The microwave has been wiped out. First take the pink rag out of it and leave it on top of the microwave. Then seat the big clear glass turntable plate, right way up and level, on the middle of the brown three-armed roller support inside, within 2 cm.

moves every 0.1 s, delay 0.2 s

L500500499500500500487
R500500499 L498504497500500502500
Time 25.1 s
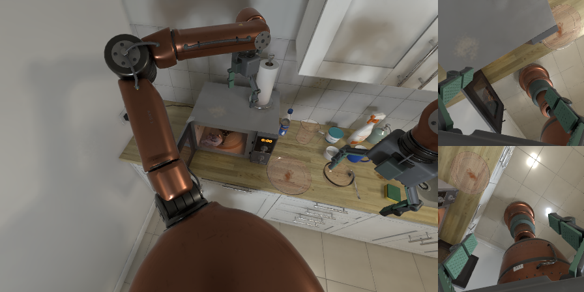C555 R593611294500600500553500415138e625567216 L525621400500600500553500415138e447560357

L496511495500499504500
L492523490500498508500
L488534485500498512485
L482543480501497516500
L476548478502496519478
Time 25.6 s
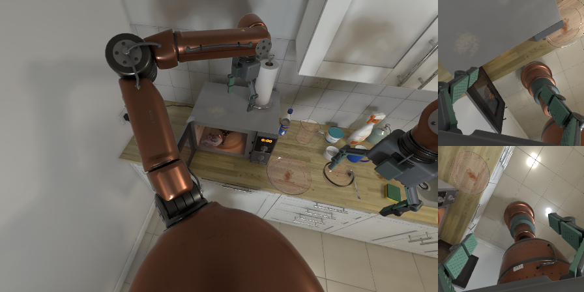C555 R593611294500600500553500415138e625567216 L522629396490599500555506416118e448559357

L472543480503494519500
L471533485505494516484
L469522491507493511500
L467515495509492508500
L465513501511489503500e475505495
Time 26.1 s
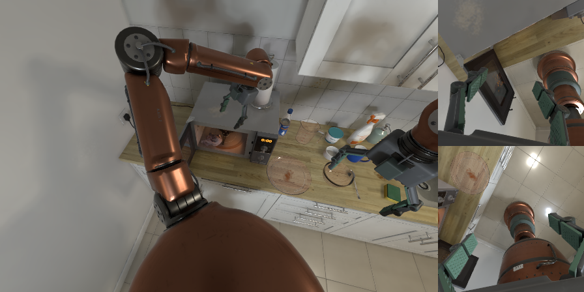C555 R593611294500600500553500415138e624567216 L511644390467594504558523422090e453556356

L464515507513487499500e474496486
L464517511515485495500e474487478
L465525514515482490500e477483473
L467537517516479485500e478486474
L471550519515477481500
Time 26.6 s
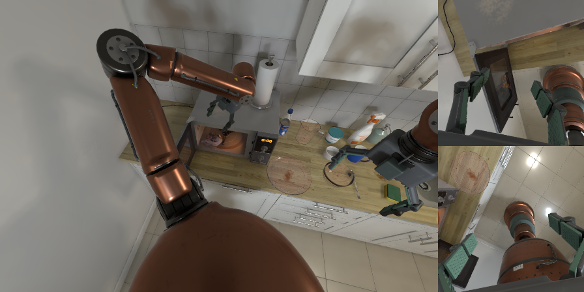C555 R593611294500600500553500415138e625567215 L497651393468593515572535440090e442554350

L476560519513477478500
L482564518511478477500
L488566516509479478500
L494565514510482482500
L500564514512486487500
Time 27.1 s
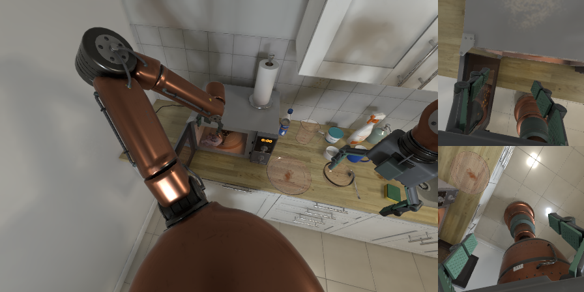C555 R593611294500600500553500415138e625567216 L487675402490596526595517474090e437553346

L505564516515489494500
L511564520519491499500
L514561522521492502500
L515554522521493503500
L513544518518494503500
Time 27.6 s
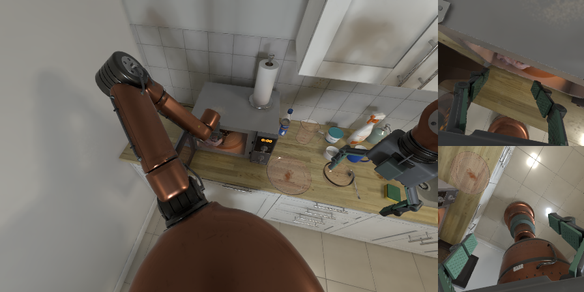C555 R593611294500600500553500415138e625567215 L490702409493589544599512493090e434580363

L509533513514495503500
L505521508509497502500
L502511504
hold
hold
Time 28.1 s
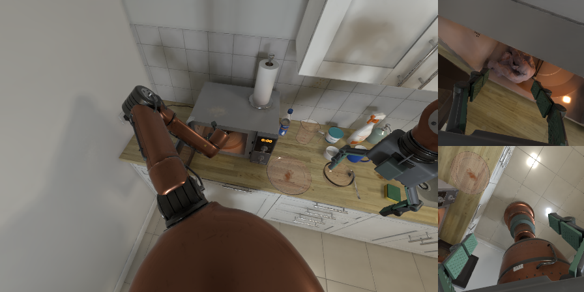C555 R593611294500600500553500415138e625567215 L494716414486579559599515502090e433607370

hold
L502506506503500501500
L504513513505501501500
L507523522508501502500
L509529528510502502500
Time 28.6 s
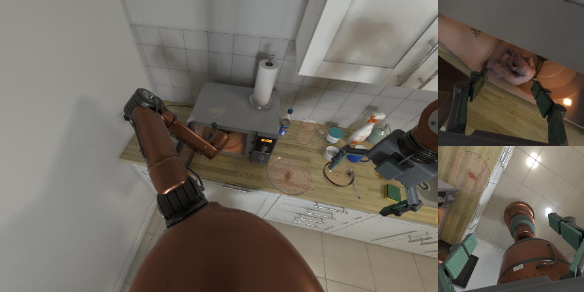C554 R593611294500600500553500415138e625567216 L494718416486578561599516502090e434611371

L511533531511502502500
L511533531511503502460
L510528526510503502460
L508521520508502502460
L504512511505501501460
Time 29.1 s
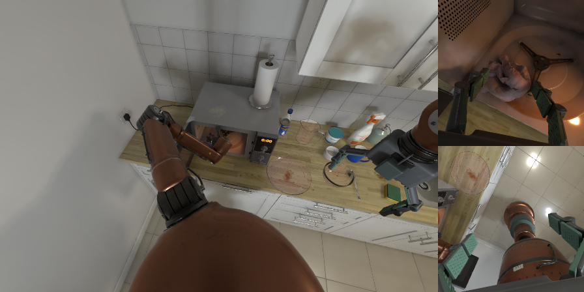C555 R593611294500600500553500415138e625567215 L498731429486568572598519502086e438632371

L502505505503501500460
L500501501501500499460
L500500500500500500490
L500500500500500500490
L501500500500500500490
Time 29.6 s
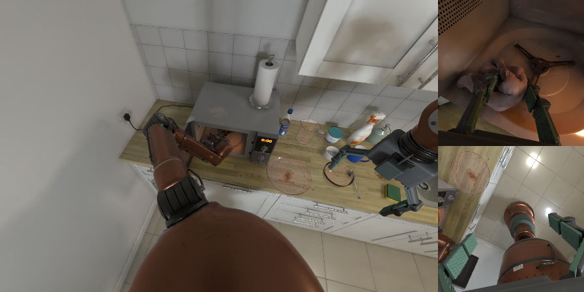C555 R593611294500600500553500415138e625567216 L499734432486564575598519502043e439637370

L500500499500500500490
L500499499500500500490
L500499499500500500490
L500499500500500500490
L500500500500500500490
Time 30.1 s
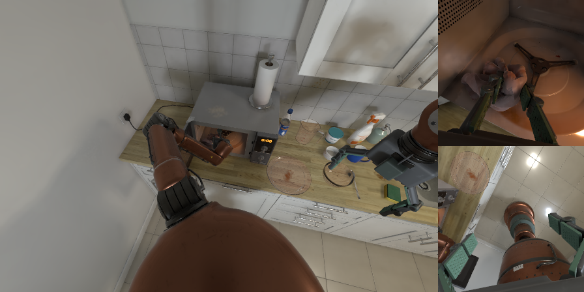C555 R593611294500600500553500415138e625567216 L499734432486564575598519502027e439637370

L500500500500500500490
L500499499500500500490
L500499499500500500491
L500499499500500500493
L500500500500500500495
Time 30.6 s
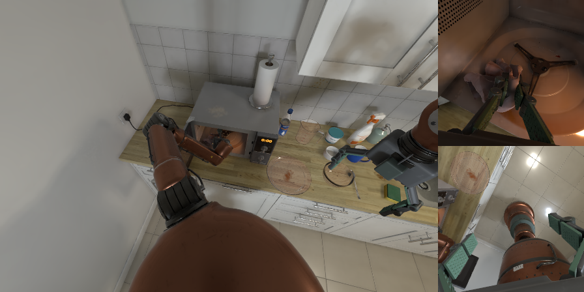C555 R593611294500600500553500415138e625567216 L499734432486564575598519502011e439637370

hold
hold
L500498499
L499490495500500500490
L498480491
L495469483498501500500
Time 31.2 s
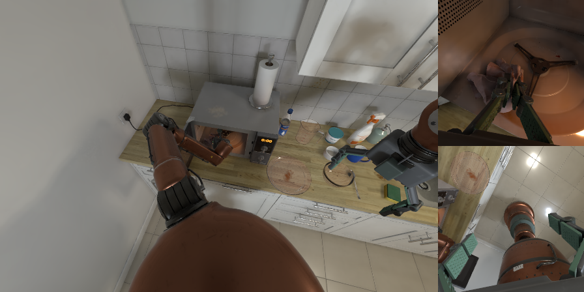C555 R593611294500600500553500415138e625567216 L499734432486564575598520502005e439637370

L493462476494502501500
L489459469488503501500
L487460464482504502500
L485462460478505503500
L486461459477505503500
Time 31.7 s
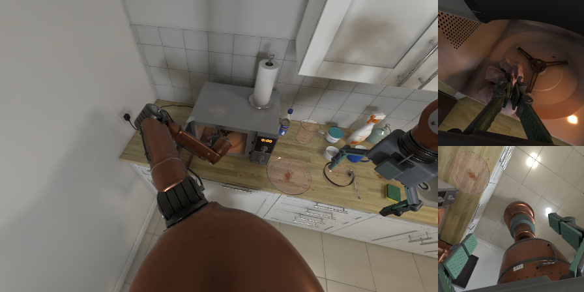C555 R593611294500600500553500415138e625567216 L497720423487570570598520498005e434617370

L486458460477505503500
L488453463478505502500
L492445472480505501500
L497438482483505500500e505423464
L501434491486504500500e503435462
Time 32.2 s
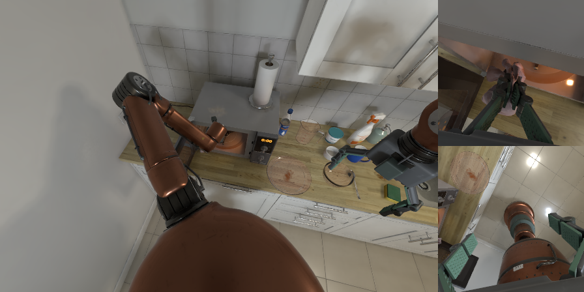C555 R593611294500600500553500415138e625567216 L490703407489588546596521483005e434580363

L502433496488504500500e500447462
L503432498490503499500
L504431498490503499500
L504431498490503499500
L504431497489504499500
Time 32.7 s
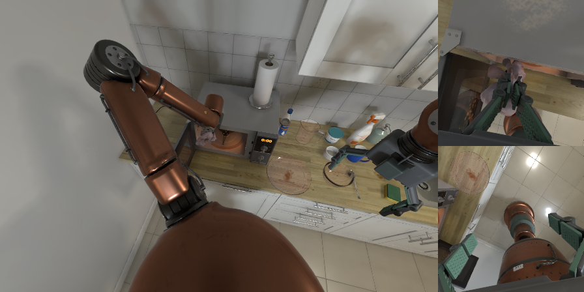C555 R593611294500600500553500415138e625567216 L490675404491595529595517475005e434556347

L505432499489505499500
L506433502489506499500
L510437513489508498500
L514444525490510497500
L519460541492513495500
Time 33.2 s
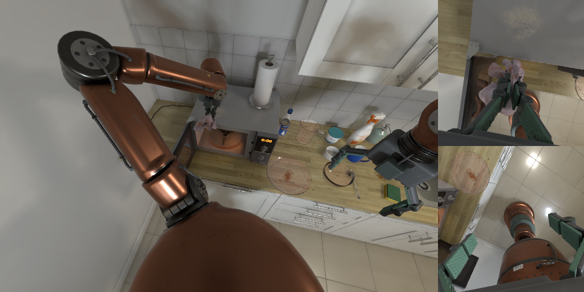C554 R593611294500600500553500415138e625567216 L492644404494599514593510465005e430553340

L523478552494515494500
L523498559496516494500
L522513559498514494500
L518527551499511495500
L515537542500508496500
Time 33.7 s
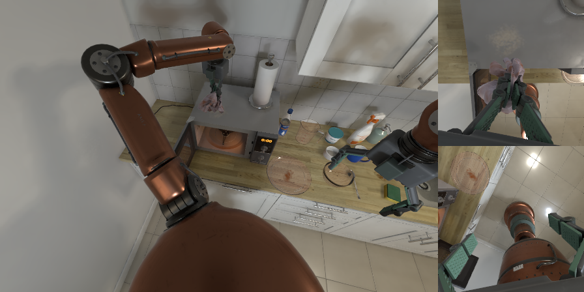C555 R593611294500600500553500415138e625567215 L500634422502600505586501448005e434573359

L511545532
L508549525
L506551521
L504551519
L503543515
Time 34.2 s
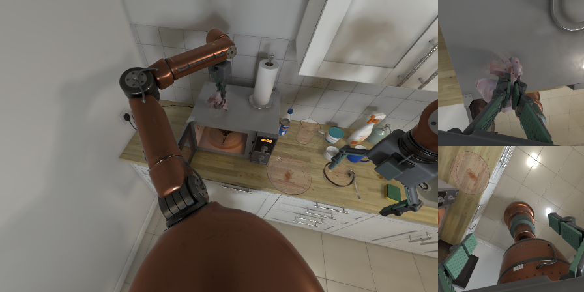C555 R593611294500600500553500415138e625567216 L506651438507600503581496441005e440593371

L502533511
L502519506
hold
hold
hold
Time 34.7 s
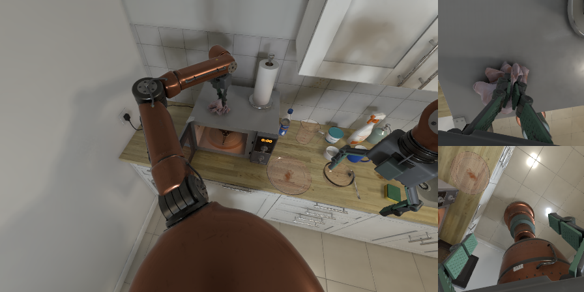C555 R593611294500600500553500415138e625567215 L507667443507600504581497441005e442601373

hold
hold
L500499500500501500540
L500499499500501500540
L500499499500501500540
L500500499500500500537
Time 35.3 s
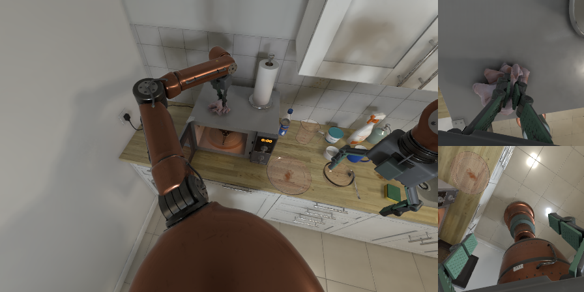C555 R593611294500600500553500415138e625567216 L507667443507600504580497441010e442601374

hold
hold
hold
hold
L500497499
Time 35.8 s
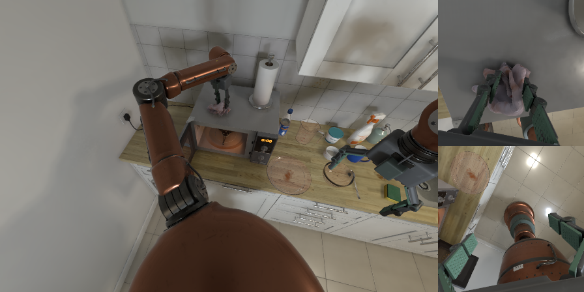C555 R593611294500600500553500415138e625567216 L507667443507600504580497440050e442601373

L500488499
L499476499
L498459499
L498447497
L501438494501502500500
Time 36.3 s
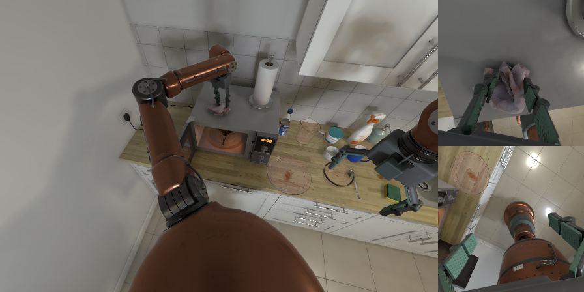C555 R593611294500600500553500415138e625567215 L507662443507600504580497441050e442599373

L507438489501504500500
L520448478503510499500
L532461466504515499500
L543478456505520499500
L549490451506523499500
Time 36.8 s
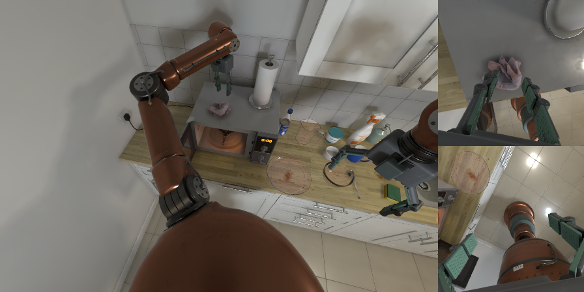C555 R593611294500600500553500415138e625567215 L510638438508599506576498435050e443593372

L553499449506524498500
L554503448506524498500e507504504
L553503448506524498500e513510508
L553502448506525498500e519516511
L553502448506525498500e524521513
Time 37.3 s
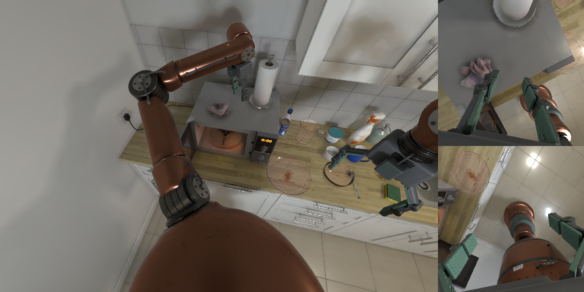C555 R593611294500600500553500415138e625567216 L531635418512598512551504414050e445594373

L554502449506525498500
L554502449506524498500
L553501450505524498500
L549501453505522498500
L543501458505520498500
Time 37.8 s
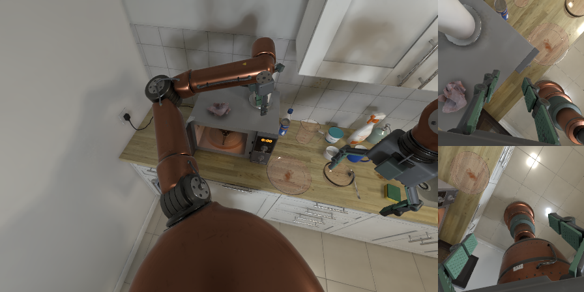C555 R593611294500600500553500415138e624567216 L556636394520597516514513402050e459604379

L533501467504515498500
L523500477503511499500
L512500487
hold
hold
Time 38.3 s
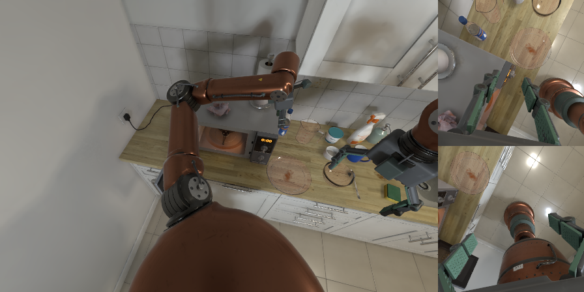C554 R593611294500600500553500415138e624567216 L569636381525595517493519402050e471609382

hold
hold
L501501500
L504503500500501499500
L508507501501502499500
Re500500501 L512512502502504499500e509515501
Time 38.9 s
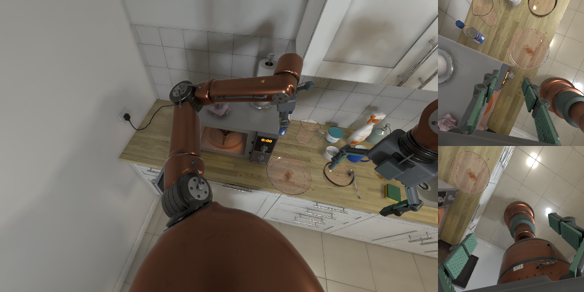C555 R593611294500600500553500415138e625567216 L571637381526595516492519402050e472609382

L516516502502505499500e514523501
L521521503503506499500e519529500
L525525503503507498500e521534499
L527530502504508498500e522540497
L529535500505508497500e524547494
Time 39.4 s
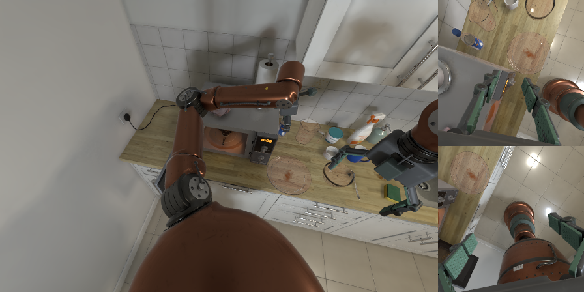C554 R593612294500600500553500415138e625567216 L579646382529594517484523404050e478619382

L530538499505508497500e525551491
L531542497505508497500e525555487
L531546494505508497500e525559482
L530549492506508497500e525563476
L527553489506507498500e523566470
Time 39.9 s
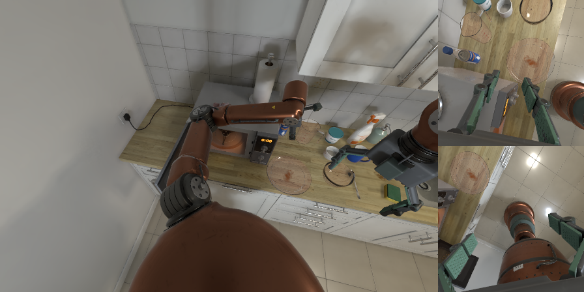C555 R593611294500600500553500415138e625567216 L590660381534592519474529408050e488640378

L523555487506506499500e522568463
L520556484506506499500e519567457
L516557481506505500500e516566452
L512557478506504500500e514563447
L507556475505503501500e512560442
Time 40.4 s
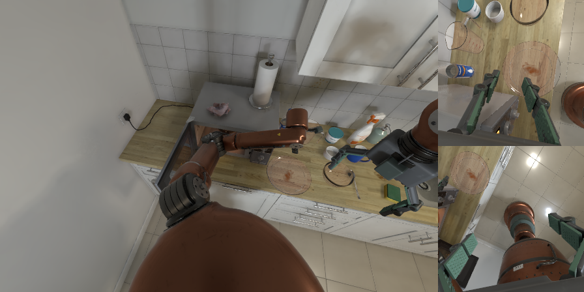C555 R593611294500600500553500415138e625567216 L600684376538590522466536413050e498668363

L503554473505503502500e509555438
L498552471505502504500e508549435
L495549470505501505500e506543434
L492545469505501506500e505537434
L489541469504501506500e504532436
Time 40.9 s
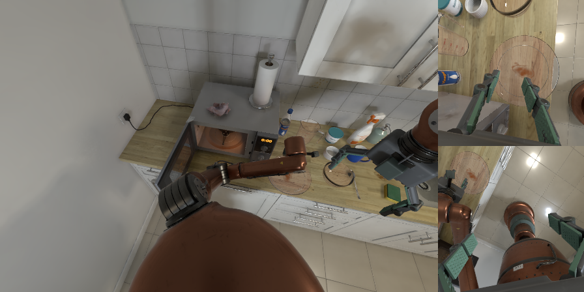C555 R593611294500600500553500415138e625567216 L601709363535590527460540418050e501691337

L487537469503500506500e503526438
L486533470503500507500e502521441
L486528471503500507500e502515445
L487523473502500507500e502511451
L487519476502500506500e502508457
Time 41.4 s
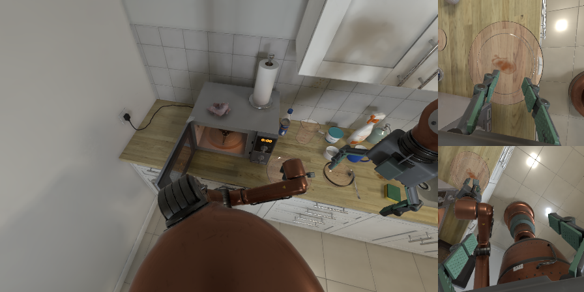C554 R593611294500600500553500415138e625567216 L596724351527591531456540420050e502702311

L489515480501500506500e501506464
L490512483501500505500e501504470
L493508487e501502478
L494506491500500503500e500501485
Le500500492
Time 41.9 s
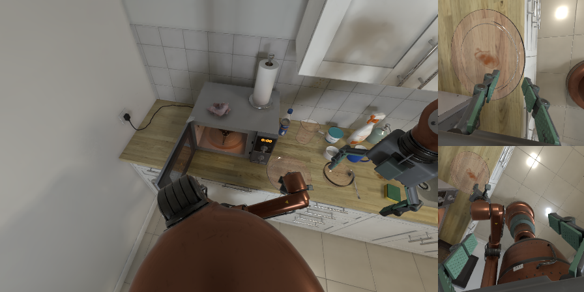C554 R593611294500600500553500415138e625567216 L591730343520592532453538420050e503705296

hold
L500500500500500500500
L500500500
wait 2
L500509500
L501518501
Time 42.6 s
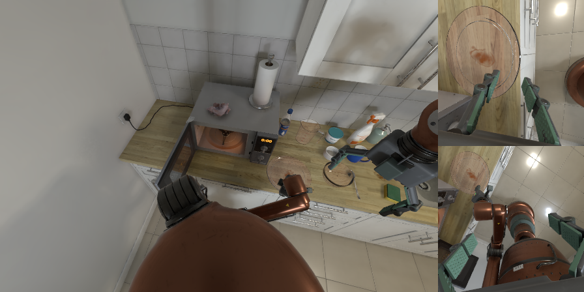C554 R593611294500600500553500415138e625567216 L591730342520593532452538421050e503705294

L501529502
L501534502
L500537501
L499535498
L494525490
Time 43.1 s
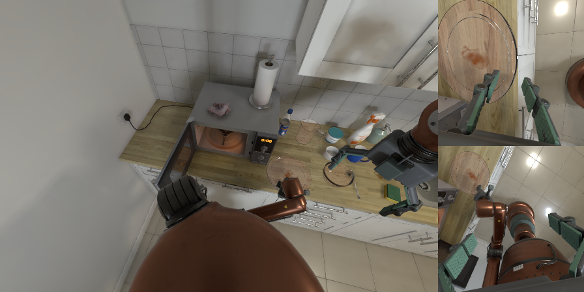C554 R593611294500600500553500415138e625567216 L591742343519593532452537420050e500706293

L488513480
L484504473
L482500470
L482501470500500500500
L483501472
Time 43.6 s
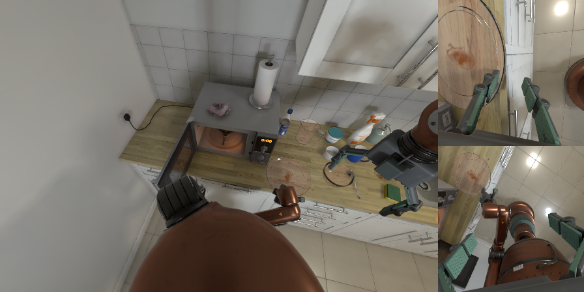C554 R593611294500600500553500415138e625567216 L586747334520592533453539421050e493708288

L485501475
L487501479
L491501486
hold
hold
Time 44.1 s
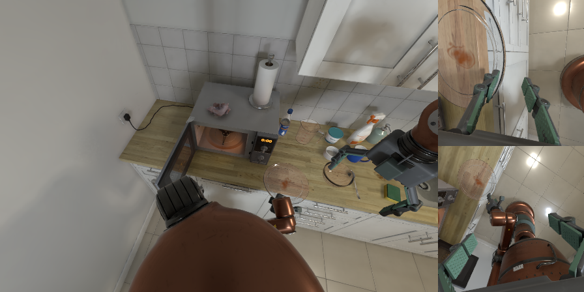C554 R593611294500600500553500415138e625567216 L581747326521592533453539421050e486708281

hold
L499502502502501499497
L499502505505503496496
L498503508510505492500
L498504511513507489500
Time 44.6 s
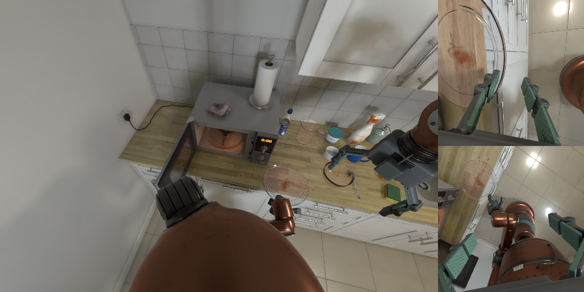C554 R593611294500600500553500415138e624567216 L581748326524590536453543423046e483708281

L498503512515507487500
L499501512516508486496
L499501511517508485500
L498502512517509485497
L498502511517509485500
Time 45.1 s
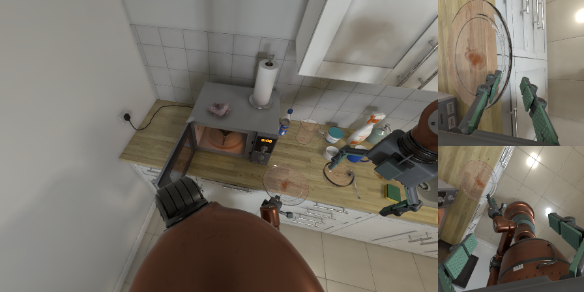C554 R593611294500600500553500415138e625567216 L580749331542576550455565439042e467708284

L498502512516509485500
L498501511516508485500
L498502511517508486496
L498502511517508486500
L498503510516509487500
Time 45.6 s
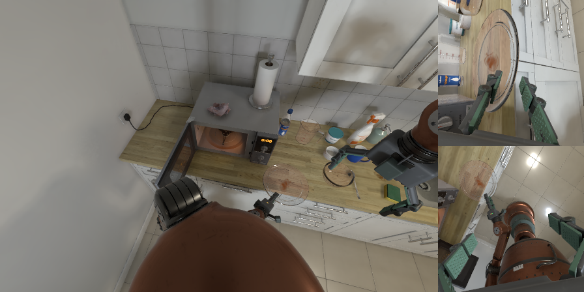C555 R593611294500600500553500415138e625567216 L579749336562551560466586462036e452706287

L498503508512508489500
L499502505509506492500
L500501503505504495500e496498515
L500500501503502497497
hold
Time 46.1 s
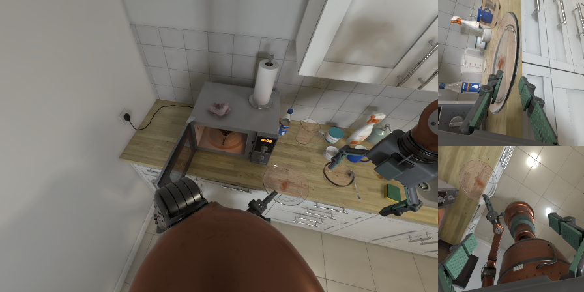C555 R593611294500600500553500415138e625567215 L579750339574530560476595481036e447704295

L500499500500500500465
hold
hold
hold
hold
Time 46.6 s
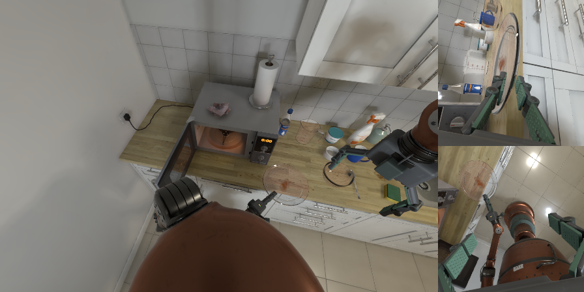C555 R593611294500600500553500415138e625567216 L579750339574529560477596481013e447704295

hold
hold
hold
hold
hold
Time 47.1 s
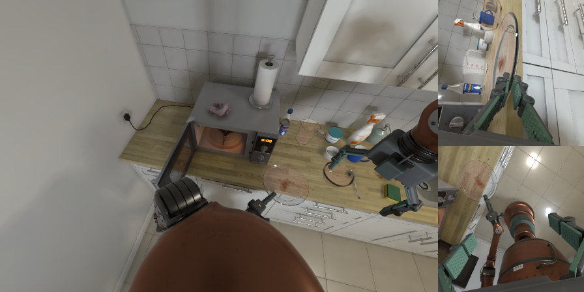C555 R593611294500600500553500415138e625567216 L579750339574530560477595481009e447704295

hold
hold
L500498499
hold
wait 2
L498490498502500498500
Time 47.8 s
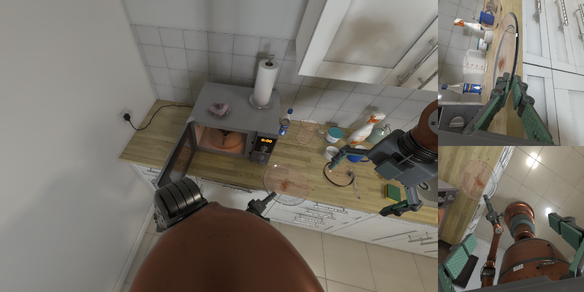C555 R593611294500600500553500415138e625567216 L579750339574530560477595481009e447704295

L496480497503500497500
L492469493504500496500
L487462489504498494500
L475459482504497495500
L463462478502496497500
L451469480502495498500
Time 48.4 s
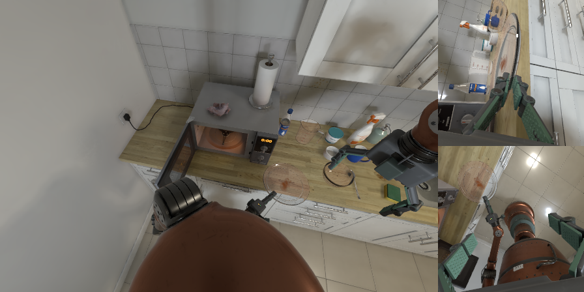C555 R593611294500600500553500415138e625567216 L576741337574527561479596483015e441702290

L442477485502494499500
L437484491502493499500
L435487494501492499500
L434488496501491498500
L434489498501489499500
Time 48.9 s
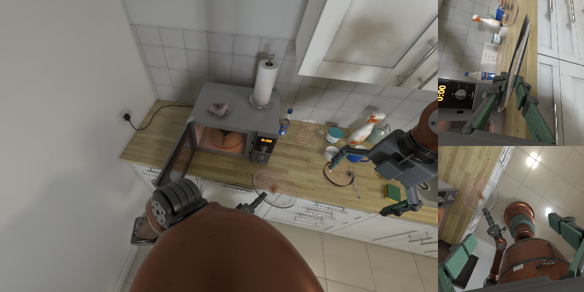C554 R593611294500600500553500415138e625567216 L553730330570526567481597483021e421692281

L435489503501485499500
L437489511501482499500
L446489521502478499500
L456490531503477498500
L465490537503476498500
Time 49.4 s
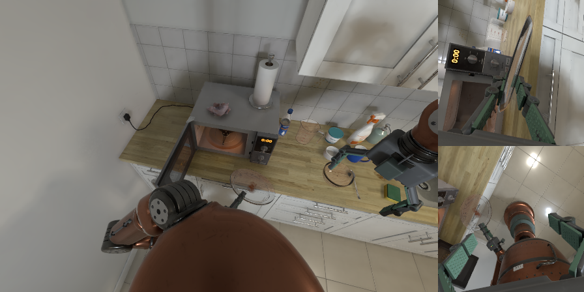C555 R593611294500600500553500415138e625567216 L526726331555527579485596478022e407679272

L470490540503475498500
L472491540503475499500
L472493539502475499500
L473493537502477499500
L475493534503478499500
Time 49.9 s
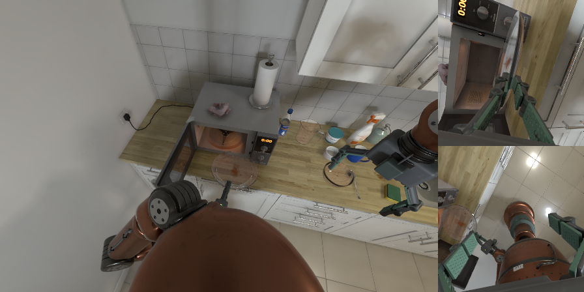C555 R593611294500600500553500415138e625567216 L510722348520526594494596474011e416684260

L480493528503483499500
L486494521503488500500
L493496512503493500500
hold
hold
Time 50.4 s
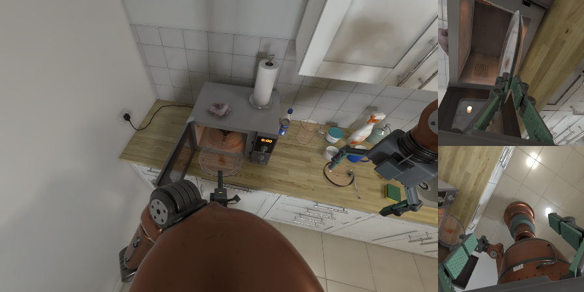C555 R593611294500600500553500415138e625567216 L502720359496527596501596473011e428691257

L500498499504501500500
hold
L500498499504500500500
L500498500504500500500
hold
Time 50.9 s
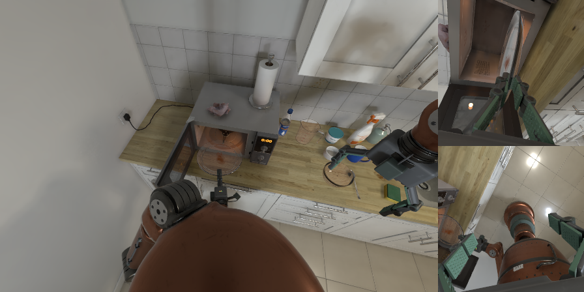C555 R593611294500600500553500415138e625567216 L502721360496526597501597474011e428691257

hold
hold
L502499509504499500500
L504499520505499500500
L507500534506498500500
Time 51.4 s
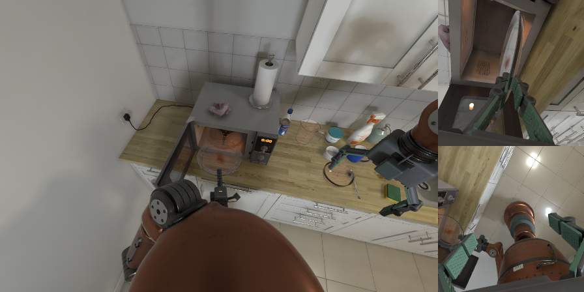C555 R593611294500600500553500415138e625567216 L502721360496525597501597475011e428691258

L508502544506498500500e517518533
L510502550507497500500e520520538
L510502551507497500500e521518541
L510502551507498500500e521516541
L510502551506498500500e521513540
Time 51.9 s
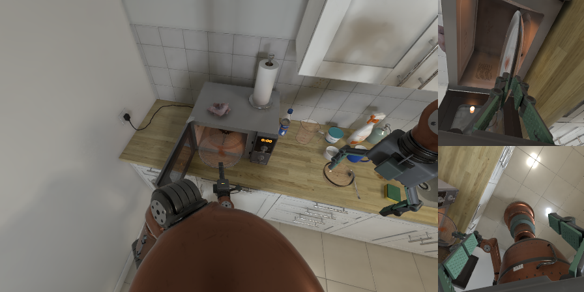C555 R593611294500600500553500415138e625567215 L505722376493520598502598480011e436699270

L510502549505498501500e521512539
L511502548504498501500e522510538
L511503546e522508537
L511503546503499500500e521506537
L511503545503498500500e521504537
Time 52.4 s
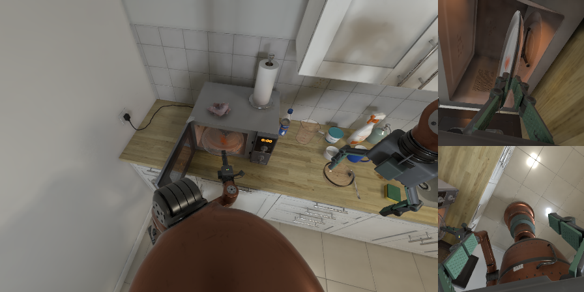C555 R593611294500600500553500415138e625567215 L510724397489516598501599484011e446704286

L511503544e522503537
L511502542e521501534
L510503537502499500500e518500530
L507504527500499500500e514500522
L504505516499499499500e509500514
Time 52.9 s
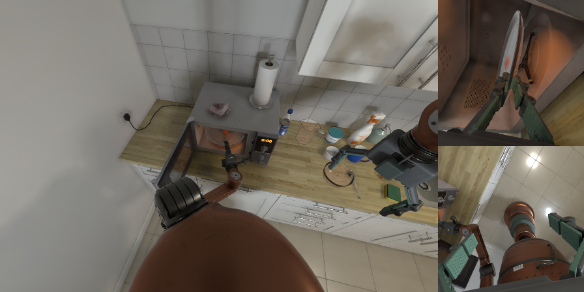C555 R593611294500600500553500415138e625567215 L515727417487516598502599484011e455706300

L502506507497500499500
L500507502497500499500
L500507501497500500500
L500508500497500500500
L500507500496500500500
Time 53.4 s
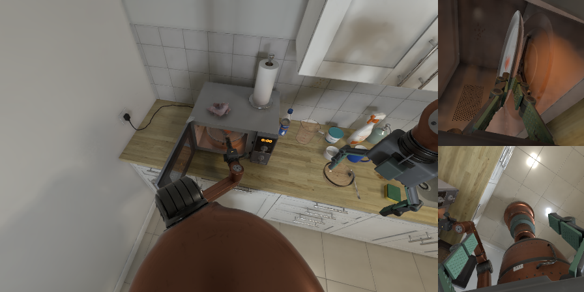C555 R593611294500600500553500415138e625567215 L516730423487523596504597477011e458706303

L500507500496500499500
L500506500497500499500
L500506500498500499500
L499505499498500499500
hold
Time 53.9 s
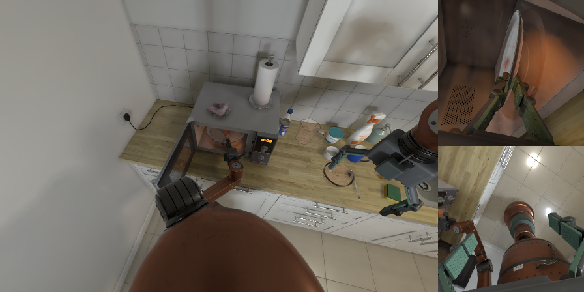C555 R593611294500600500553500415138e625567216 L516734423487531594504595469011e460706304

hold
hold
hold
L500499500499500500510
L500499500499500500507
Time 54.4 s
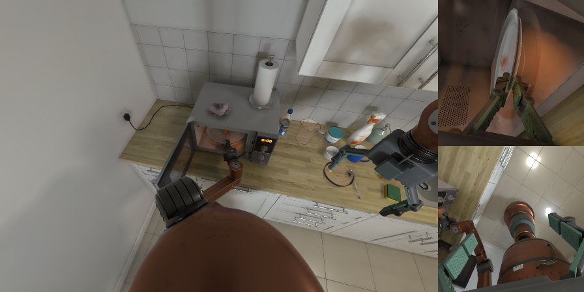C555 R593611294500600500553500415138e625567216 L516735423487534593505594466009e460706303

hold
hold
L500499499499500500505
L500497496496500499500
L501495493493500499500
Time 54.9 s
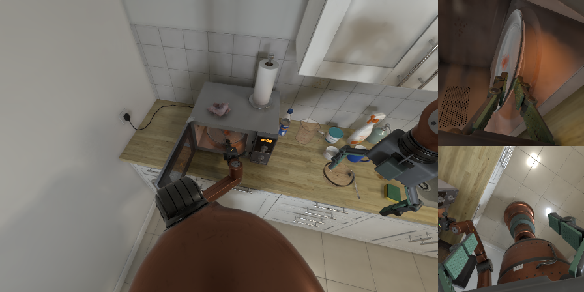C555 R593611294500600500553500415138e625567216 L516735424487535593504594465017e460706304

L502494487490500498500
L503494483489500498500
L503493480489500498500
L503491478491500499500
L503488476
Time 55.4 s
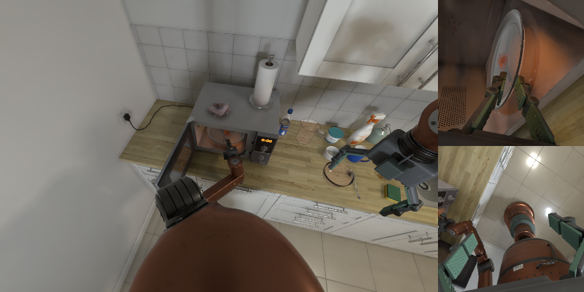C555 R593611294500600500553500415138e625567216 L517733419488546588506589454022e461707301

L504485473497500500511
L505481469
L505478465500499500525
L505474459500499500500
L506472456500499500526
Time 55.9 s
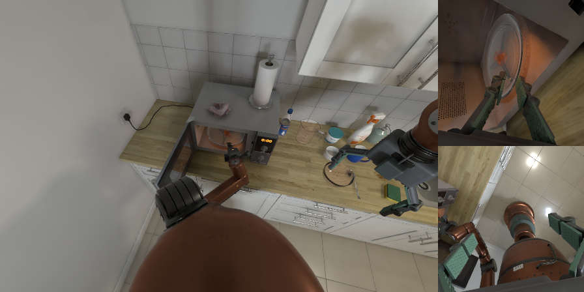C554 R593611294500600500553500415138e625567216 L518727408489552584507585448030e461707294

L505475461
L504481470
L503489483
hold
L500499498
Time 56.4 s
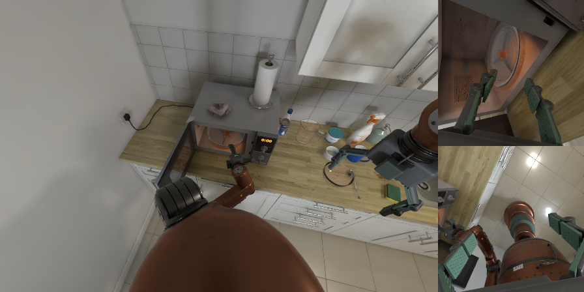C554 R593611294500600500553500415138e625567216 L520717393489552584507585448060e463708285

hold
hold
hold
hold
L500501500
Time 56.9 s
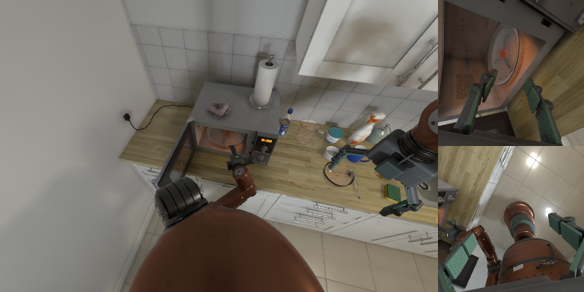C554 R593611294500600500553500415138e625567216 L521717391488552584507585448060e463708284

hold
hold
hold
hold
hold
hold
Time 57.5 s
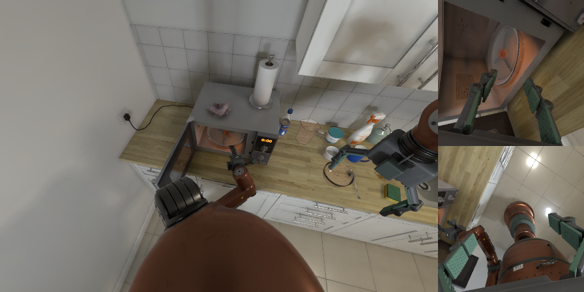C554 R593611294500600500553500415138e625567216 L521717391488552584507585448060e463708284

hold
hold
hold
hold
hold
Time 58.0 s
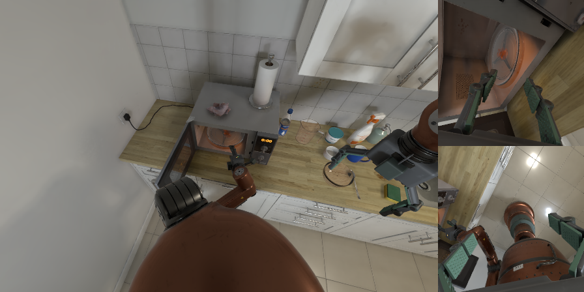C554 R593611294500600500553500415138e625567216 L521717391488552584507585448060e463708284

done
